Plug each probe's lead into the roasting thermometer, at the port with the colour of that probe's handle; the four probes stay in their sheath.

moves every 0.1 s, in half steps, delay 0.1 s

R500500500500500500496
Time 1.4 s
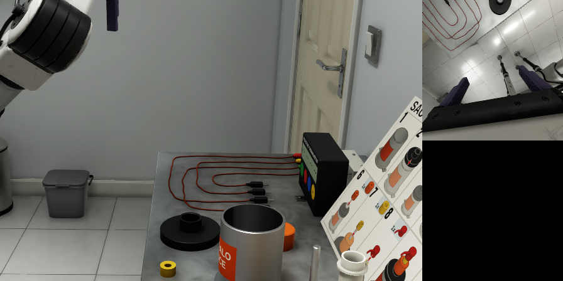C519 R449546527499600500470500405110e448531448

R511508500
R527522503499496497486
R550540506499494493500
R570554508499492491485
R585564510500490489500
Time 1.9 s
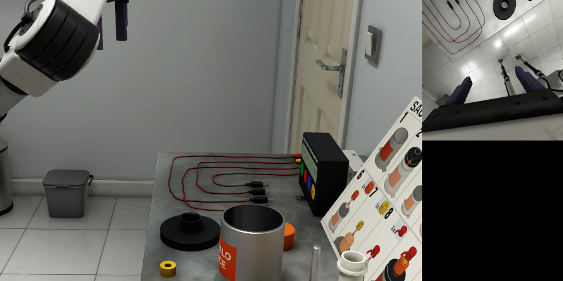C519 R459554528503600499474500403087e452536448

R589570509498490488490
R589570509498490488500
R589570509498488488491
R591570510499488487500
R591570510499490487490
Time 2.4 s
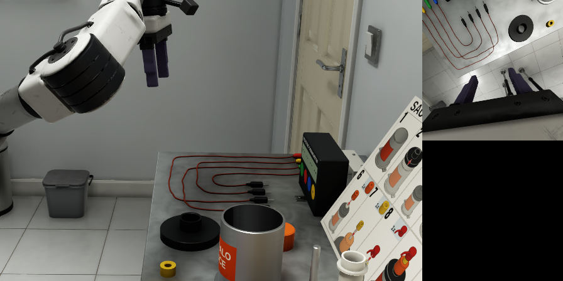C519 R482573531513599499484501401068e460548449

R591568510499490487500
R591568510498490488490
R591570510500490489500
R591570510501490487491
R591568510499488487500
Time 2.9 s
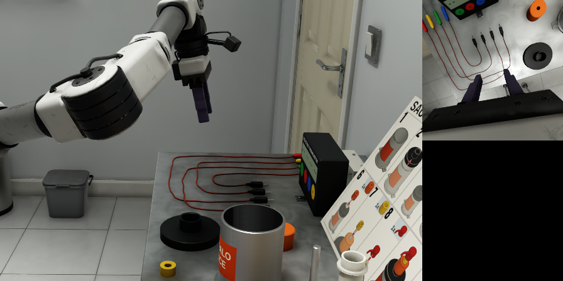C519 R504590533522598500493501400041e465556450

R591568510499488487491
R589568509498490488500
R585566510500490489496
R570552508500492489500
R550538504499494491500
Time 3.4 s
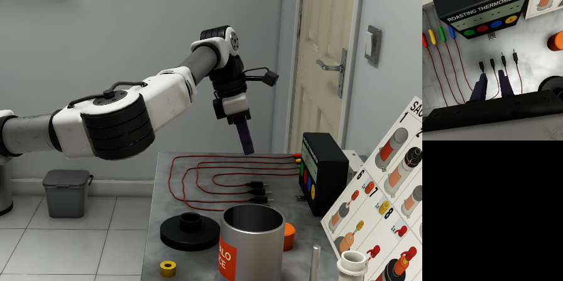C519 R527608536531595501503500400026e470566454

R529520503
R513508501
hold
hold
R500502500
R497516501
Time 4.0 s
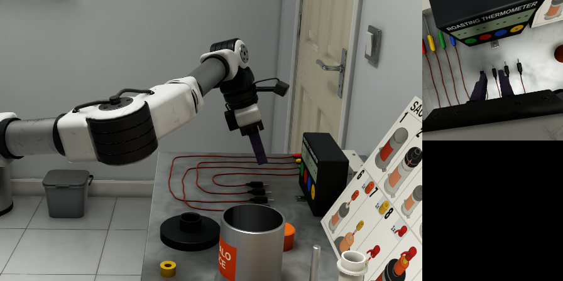C519 R532611536534594502505500400026e471569456

R496534500
R496552500
R496562500
R497560501
R500550500
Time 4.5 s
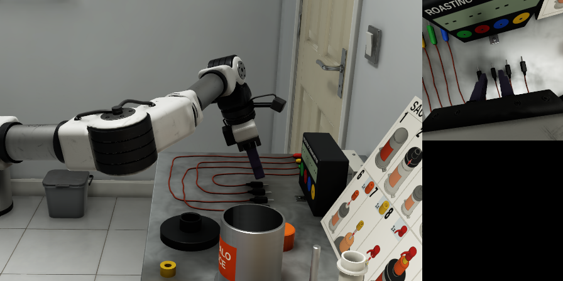C519 R531623536534594502505500400026e472575454

R500536500
R500524500
R500512500
hold
hold
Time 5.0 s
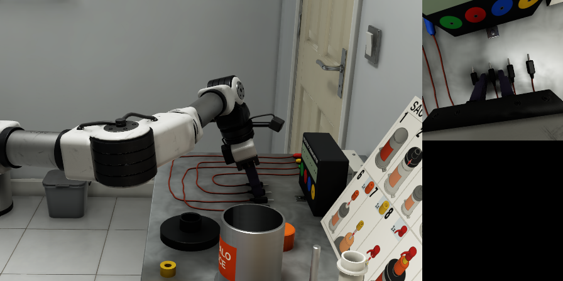C519 R531630536534594502505500400026e472578454

R500500500500500500474
hold
hold
hold
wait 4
R503482497
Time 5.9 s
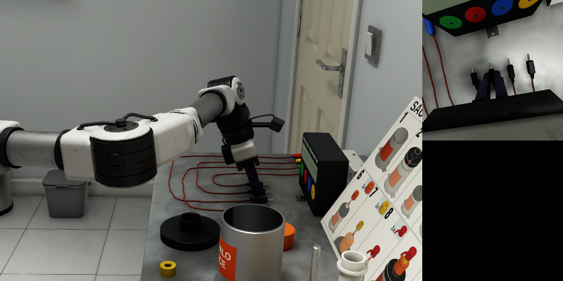C519 R531630536534594502505500400011e472578454

R510464491
R522460468
R535468443
R543476429e484500465
R543484429e485504468
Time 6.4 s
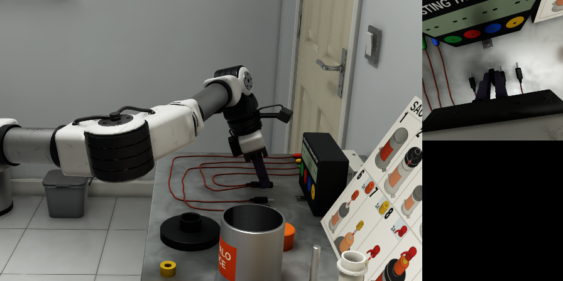C519 R536623530534594502505500400011e470574451

R539492443e490502478
R533494462e497502492
R529496482
R525498493
R513500499
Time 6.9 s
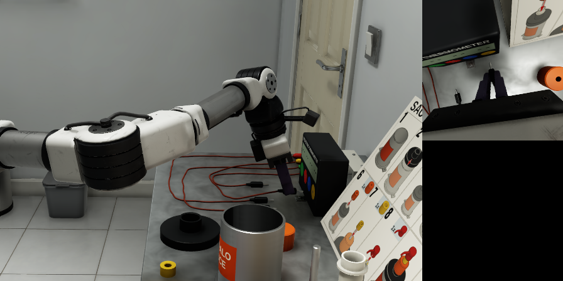C519 R546621517534594502505500400011e469575448

R504500500
hold
hold
R502500501
R506500500
R511502500
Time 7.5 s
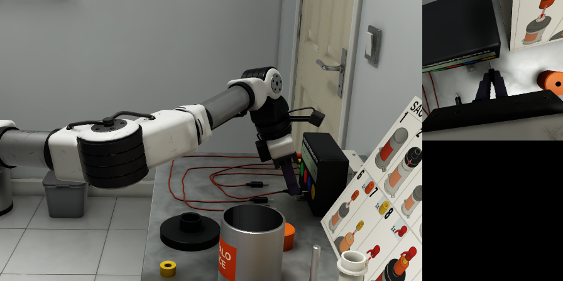C519 R548621517534594502505500400011e469575448

R510502502
R510500502
R511500500
R511500500
R511500500
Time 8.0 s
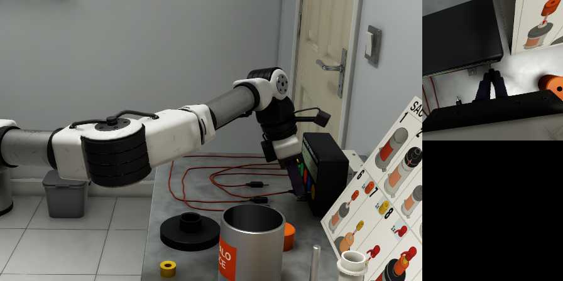C519 R551621517534594502505500400011e470575450

R513500501
R513500501
R514500502
R515502500502500496500
R519502501500500494500
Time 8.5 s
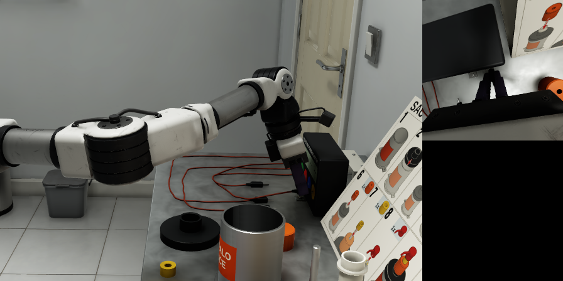C519 R552621517533594501505500400011e471575452

R522502500
R522502500500500494500
hold
hold
R506500500502500496500
R498500499501500498500
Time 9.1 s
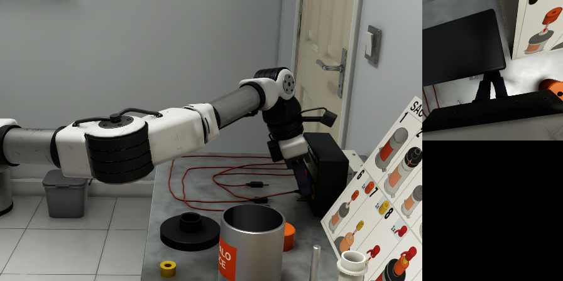C519 R553621517534594501505500400011e471575452

R496500500500500500500
hold
hold
R500500500500500500500
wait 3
R498500499500500500515
hold
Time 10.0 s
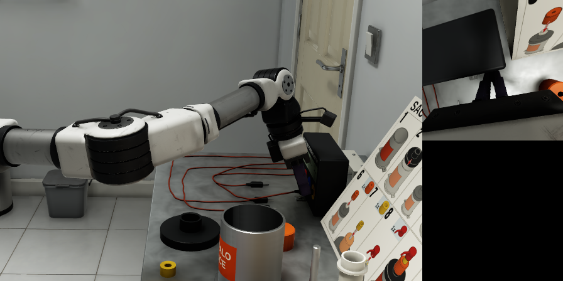C519 R553621517535594502505500400011e471575452

hold
hold
hold
hold
R497494501
R487482501
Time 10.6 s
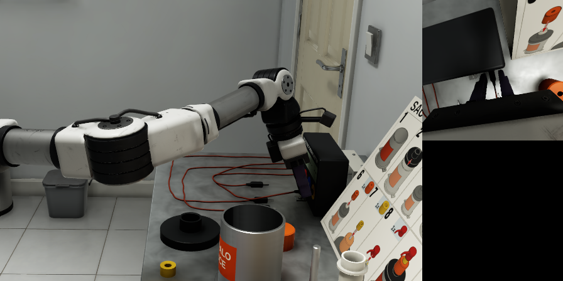C519 R553620517535594502505500400026e470575452

R471476507
R448482520
R431494530
R425504534
R435508531
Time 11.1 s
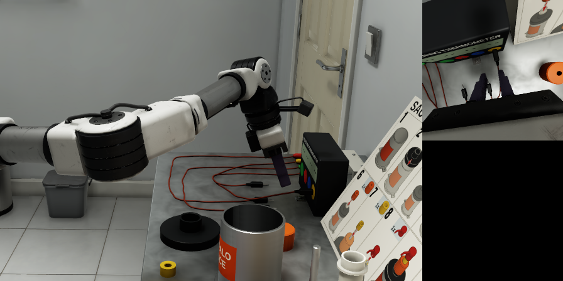C519 R539617523535594501505500400026e468572448

R451506523
R470504515
R486502507
hold
hold
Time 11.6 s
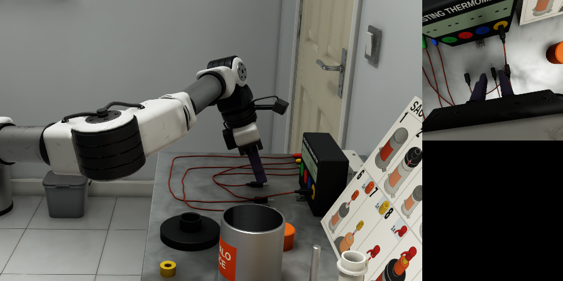C519 R531618526534594501505500400026e468572447

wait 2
R500518500
R500538500
R502548501
R502546501e504532500
R499538502e503526499
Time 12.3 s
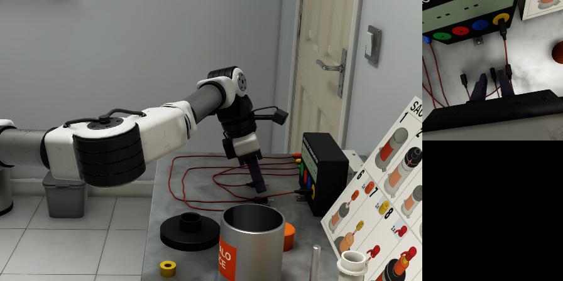C519 R531625526534594502505500400026e468574446

R500526500
R500514500
hold
hold
R500498500500500500474
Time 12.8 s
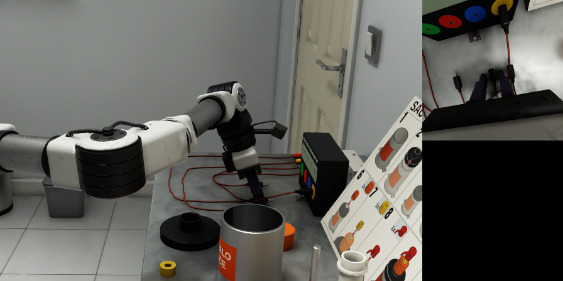C519 R531631526534594502505500400026e468578446

hold
hold
hold
hold
hold
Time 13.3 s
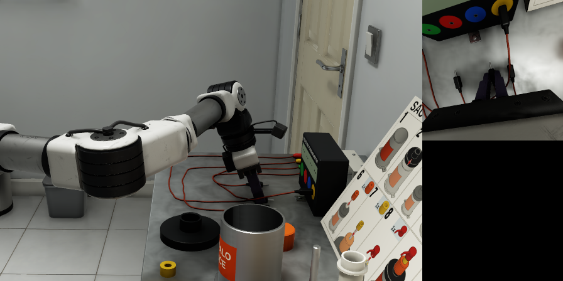C519 R531631526534594502505500400011e468578446

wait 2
R506482502
R513462510
R531456528
R548462546
R552474546
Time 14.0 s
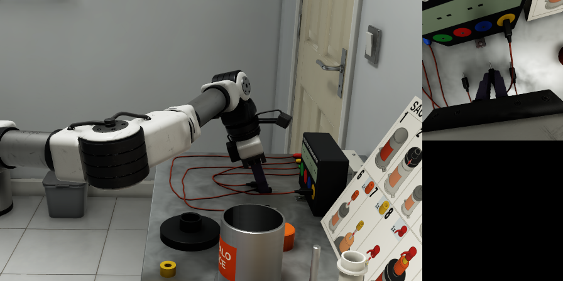C519 R535624529534594502505500400011e470575450

R544486534500500500500
R536494517
R527498507
R516500503
hold
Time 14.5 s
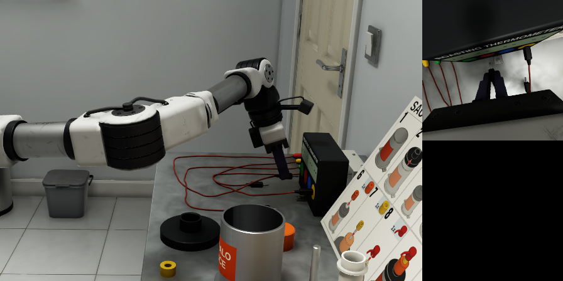C519 R546621537534594501505500400011e474574463

hold
hold
R503500499
R507500499
R509500499
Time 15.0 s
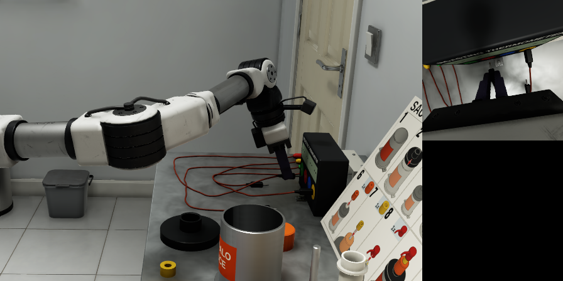C519 R547621537534594501505500400011e474574463

R510500502
R510500502
R511500500
R511500500
R511500500
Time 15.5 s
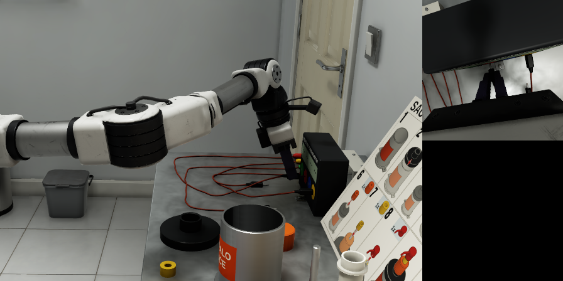C519 R550621537534594502505500400011e475574465

R511500500
R513500499501500498500
R513500499
R515500500502500496500
R518500499
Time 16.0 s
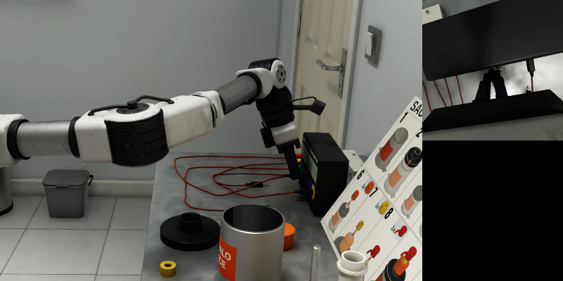C519 R552621537534594502505500400011e475574467

R518500499500500494500
R515500500
hold
hold
R504500500501500498500
R498500499500500500500
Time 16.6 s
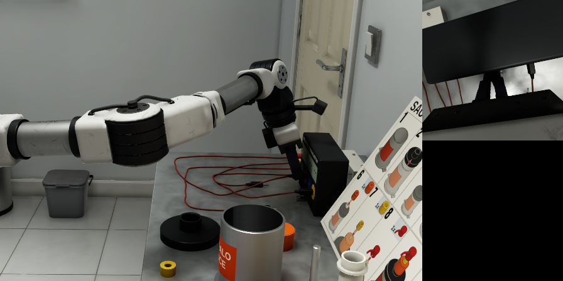C519 R552621537534594502505500400011e475574467

R496500498
hold
hold
R500500500500500500500
hold
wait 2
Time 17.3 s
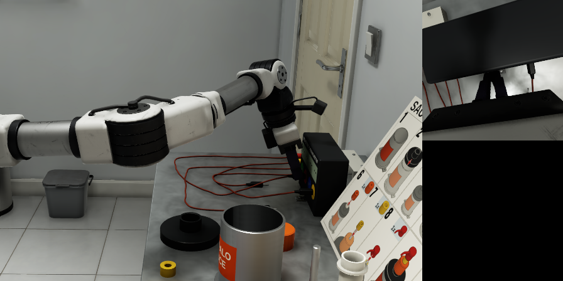C519 R552621537535594502506500400011e475574467

R498500499500500500515
hold
hold
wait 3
R497494501
R488482502
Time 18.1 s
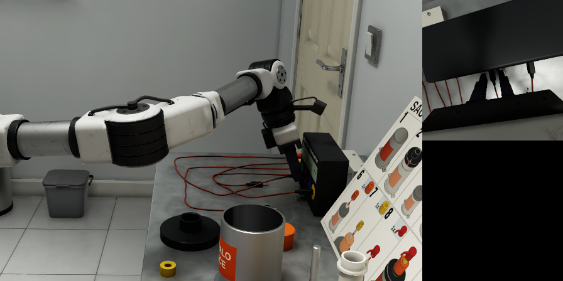C519 R552621537535594502505500400026e475574466

R471474507
R447482519
R430494531
R426504536
R435508531499502502500
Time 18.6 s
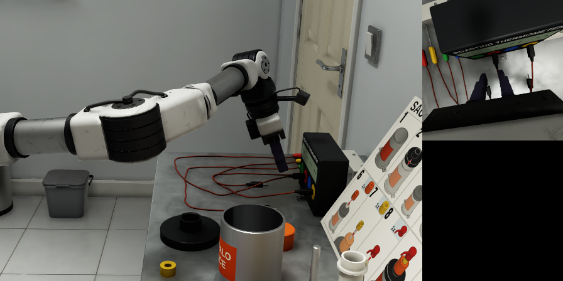C519 R542617541535594502506500400026e474571464

R451508523
R470504515
R486502507
hold
hold
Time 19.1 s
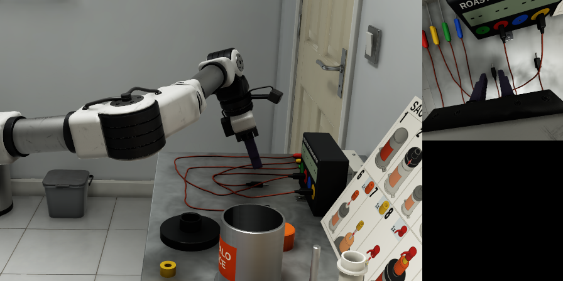C519 R531618546534594501505500400026e474570463

hold
hold
R500518500
R502536501
R502548501
R500548500
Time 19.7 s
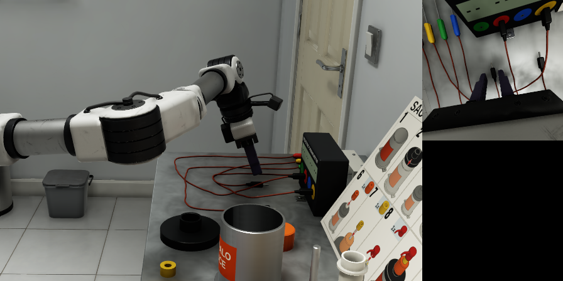C519 R531625546534594501505500400026e474573463

R500538500
R500526500
hold
R500504500
hold
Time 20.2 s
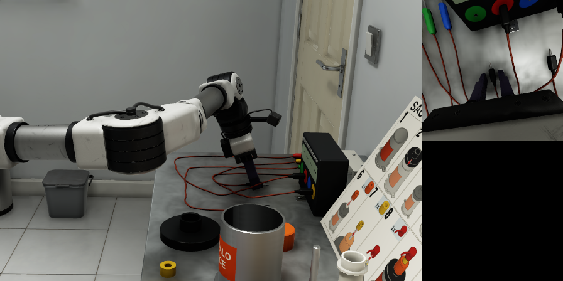C519 R531631546534594501505500400026e474576463

R500500500500500500474
hold
hold
hold
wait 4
R503480499e499500497
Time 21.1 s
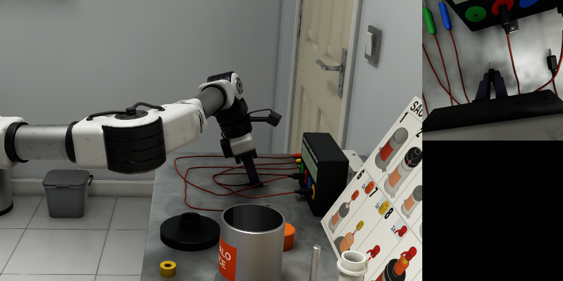C519 R531631546534594501505500400011e474576463

R505458498
R510436491
R515426480
R526446453
R537476429
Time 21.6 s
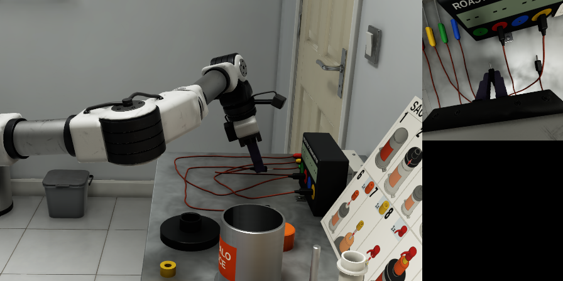C519 R533617543534594502505500400011e473570461

R540498419
R537508429
R531520457
R529530484
R526526496
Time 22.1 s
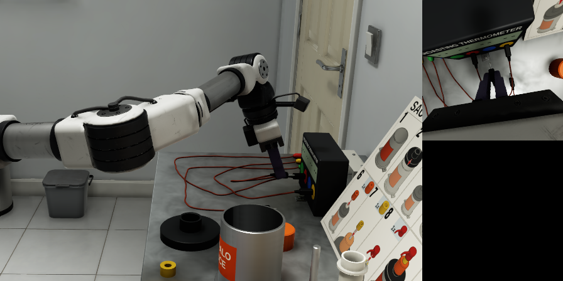C519 R542617527534594502505500400011e471571453

R524512499
R514502502
hold
hold
hold
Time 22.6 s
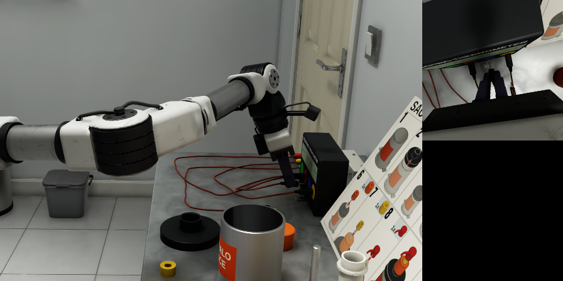C519 R547621527534594501505500400011e472573455

R500498500
R504498500
R508498501
R511498500
R511500500
R511500500
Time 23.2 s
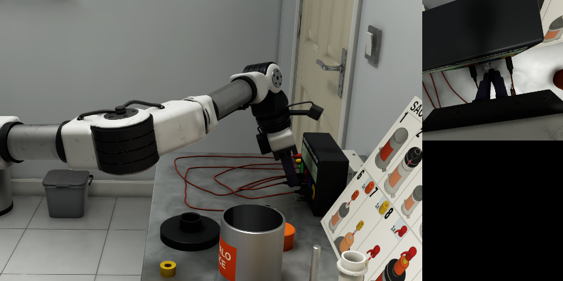C519 R549620527534594501505500400011e472573457

R510500502
R511500500501500498500
R513498501
R513498499
R515498500
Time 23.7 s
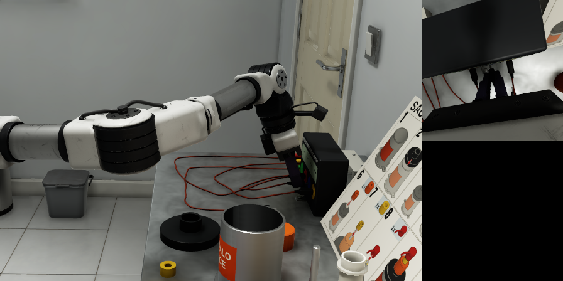C519 R551621527533594502505500400011e473574458

R515498500502500496500
R517498501500500494500
R522498500
R523498501501500492500
hold
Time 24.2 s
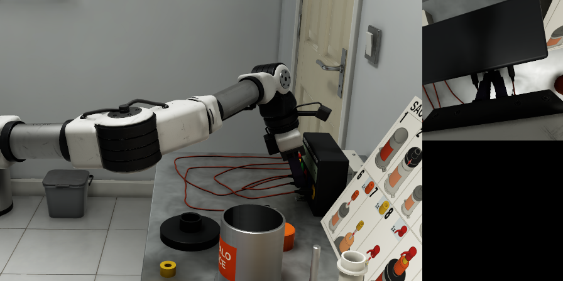C519 R553621527534594502505500400011e473574460

R515498500
hold
hold
R506498500502500496500
R498498499501500498500
R496498498500500500500
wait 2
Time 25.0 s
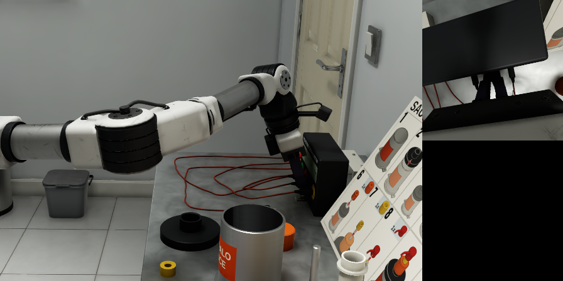C519 R553621527534594502505501400011e473574459

R500498500
hold
hold
hold
R500500500
hold
hold
hold
R500500500500500500515
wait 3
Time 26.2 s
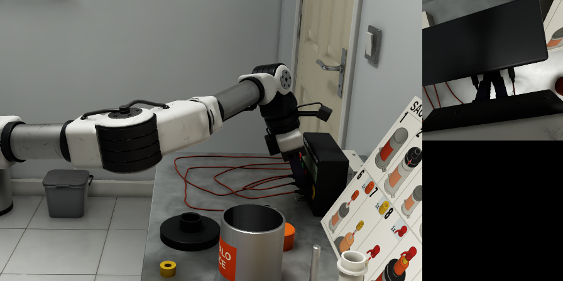C519 R553621527534594502505500400013e473574459

hold
hold
hold
R493490497
R481474494
R462474477
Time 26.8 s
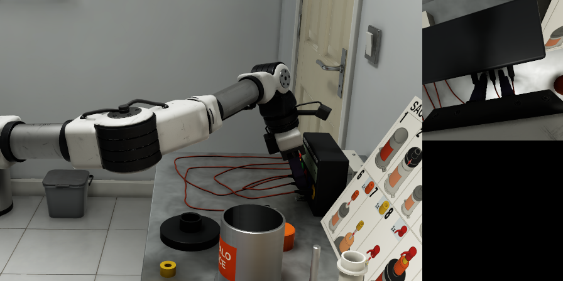C519 R551619527534594502505500400026e472572458

R443486454
R434500440
R431506436500500500500
R443508446
R460506461
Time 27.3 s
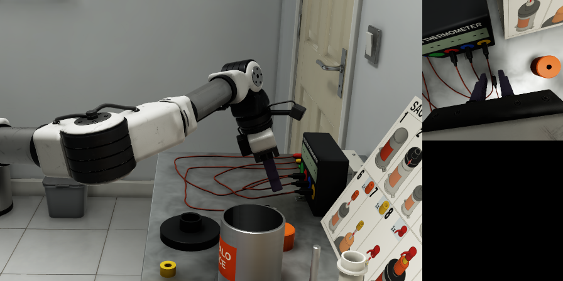C519 R535618513535594502505500400026e463571438

R476506479
hold
hold
hold
R500520500
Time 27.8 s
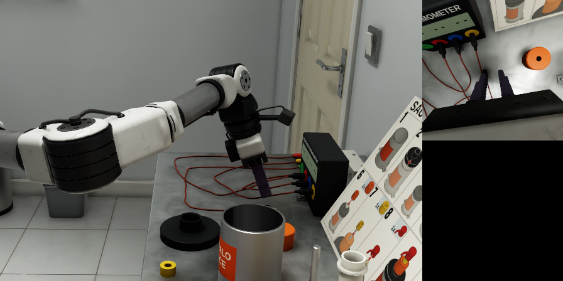C519 R532618510534594502505500400026e461571435

R500540500
R500542500
R501532503
R499518513
R499508523
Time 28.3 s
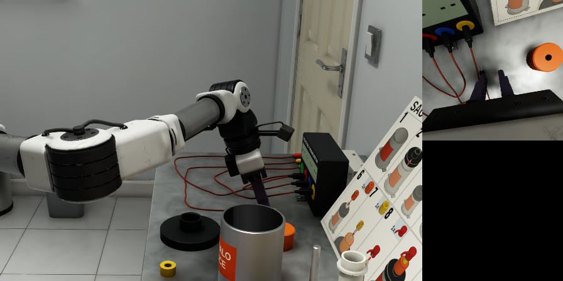C519 R532627511534594502505501400026e461575435

R499504528
R499504528
R499508519
R500514506
R499516502e501514498
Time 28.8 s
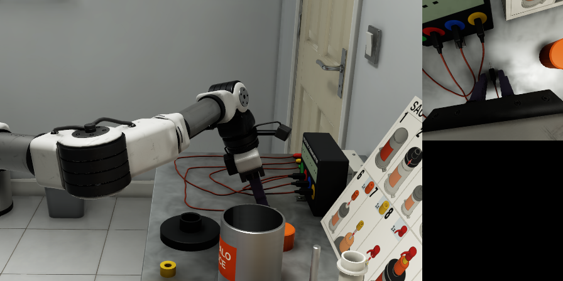C519 R532629516534594502505500400026e464575439

R500512500e501514498
R500506500
hold
hold
R500500500500500500474
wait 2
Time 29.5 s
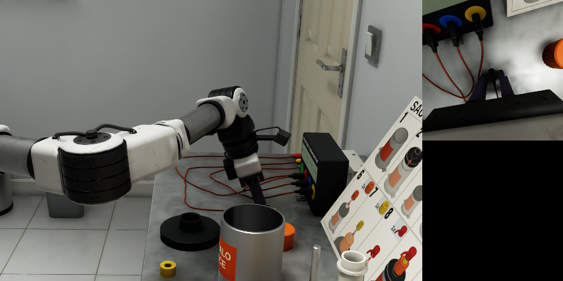C519 R532631516534594502505500400026e464577439

hold
hold
hold
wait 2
R502480501
R506458502
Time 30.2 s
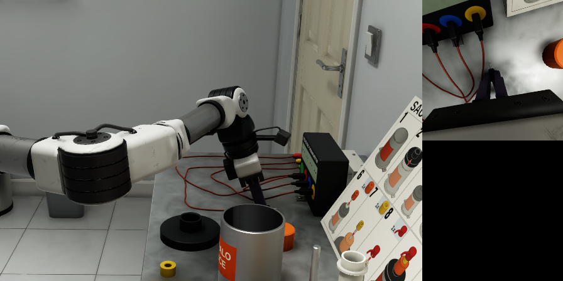C519 R532630516534594502505500400011e464577439

R510436508
R511428520
R517446548
R522474577
R524492593
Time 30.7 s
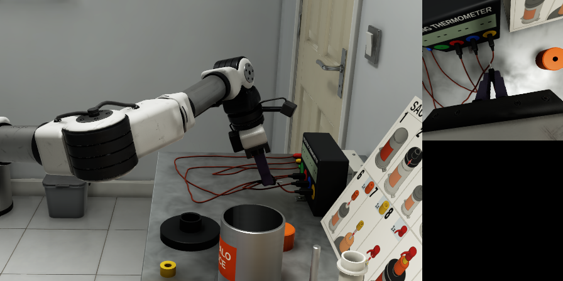C519 R534616521534594502505501400011e466570445

R524498593
R523504585
R522510572
R522522546
R522530520
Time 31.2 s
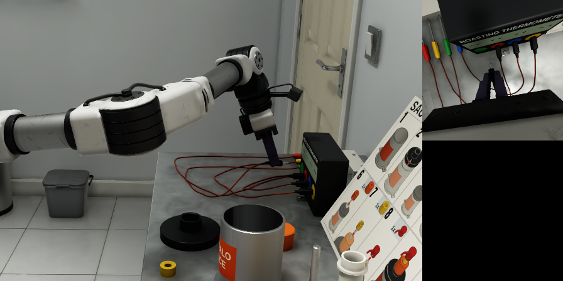C519 R541616546534594502505500400011e475570469

R524524504
R524510499
R514502502
hold
R501500498
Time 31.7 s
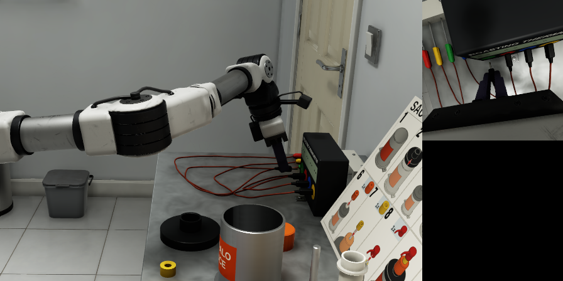C519 R546621547534594502505500400011e476572472

hold
hold
hold
R502500501
R506500502
R510500502
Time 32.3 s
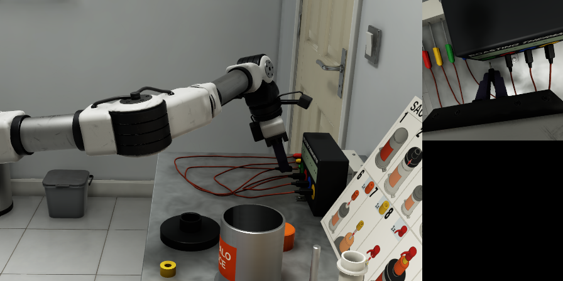C519 R547621547534594502505500400011e476572472

R511500500
R511500500
R509500499
R508500501
R511500500
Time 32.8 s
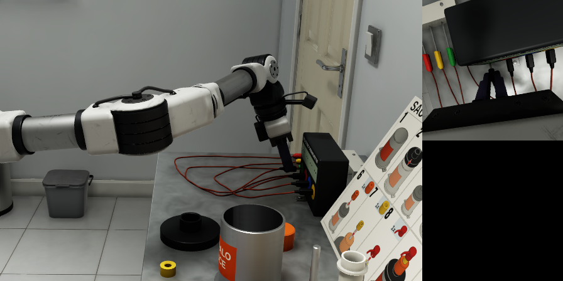C519 R549621547534594502505500400011e476572474

R513500501
R513500501
R513500501
R514500502500500496500
R517500501
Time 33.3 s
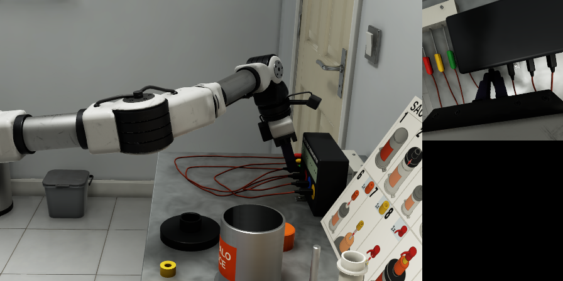C519 R551621547533594502505500400011e476572476

R515500500
R515500500502500494500
hold
hold
R506500500501500498500e501510498
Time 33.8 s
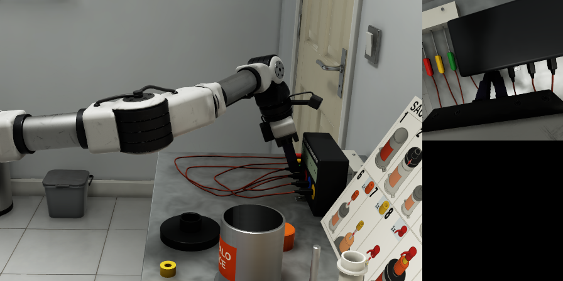C519 R552621547534594502505500400011e476572476

R497500501e502506496
R496500500500500500500
hold
hold
R497500501500500500515
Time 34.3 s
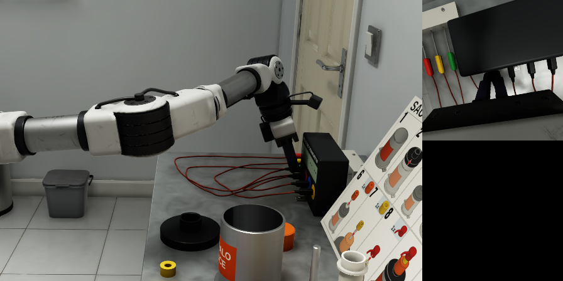C519 R552621547535594502505500400011e477573475

hold
hold
hold
hold
hold
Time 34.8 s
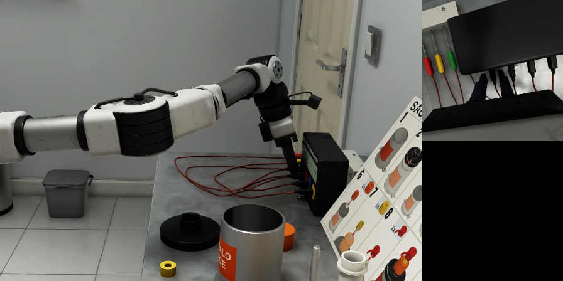C519 R551621547535594502505500400026e476573475

R498496499
R491480501
R480460500500500500540
R458444497500500500540
R432436495500500500540
R417434496500500500540
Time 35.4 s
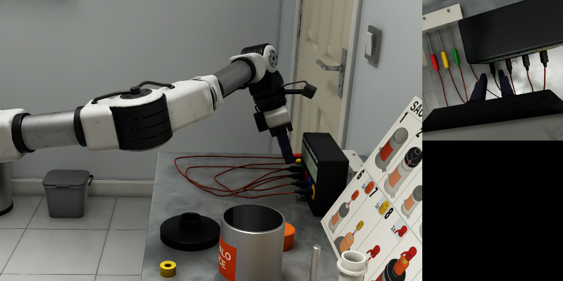C519 R547613547535594502505500400027e475569473

R411436495501500503540
R413440496501500503540
R419444496499500502540
R436458497
R457472499
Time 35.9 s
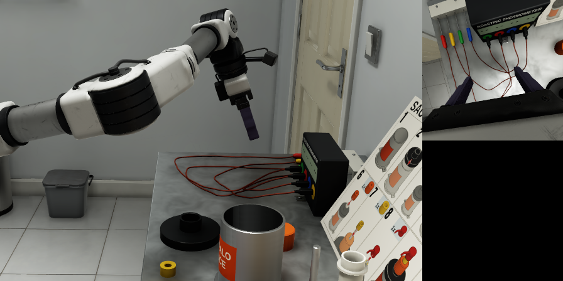C519 R523596546534594502505500400106e470557462

R480486500
R494496500
hold
hold
hold
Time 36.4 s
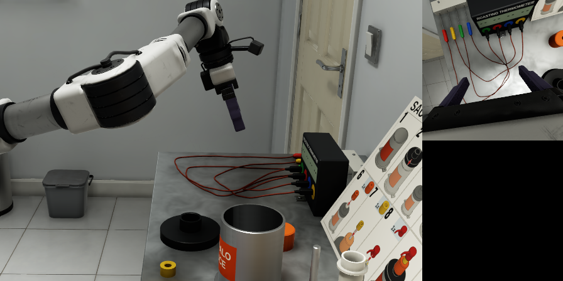C519 R519593546534594502505500400110e469556461

hold
hold
hold
hold
hold
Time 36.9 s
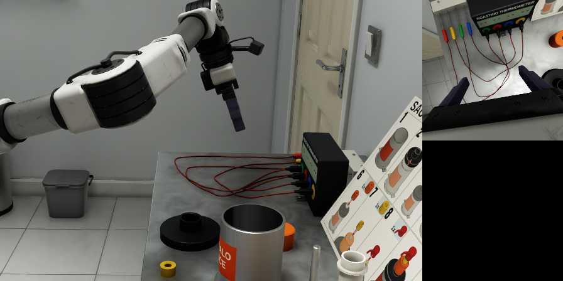C519 R519593546534594502505500400110e469556462

done
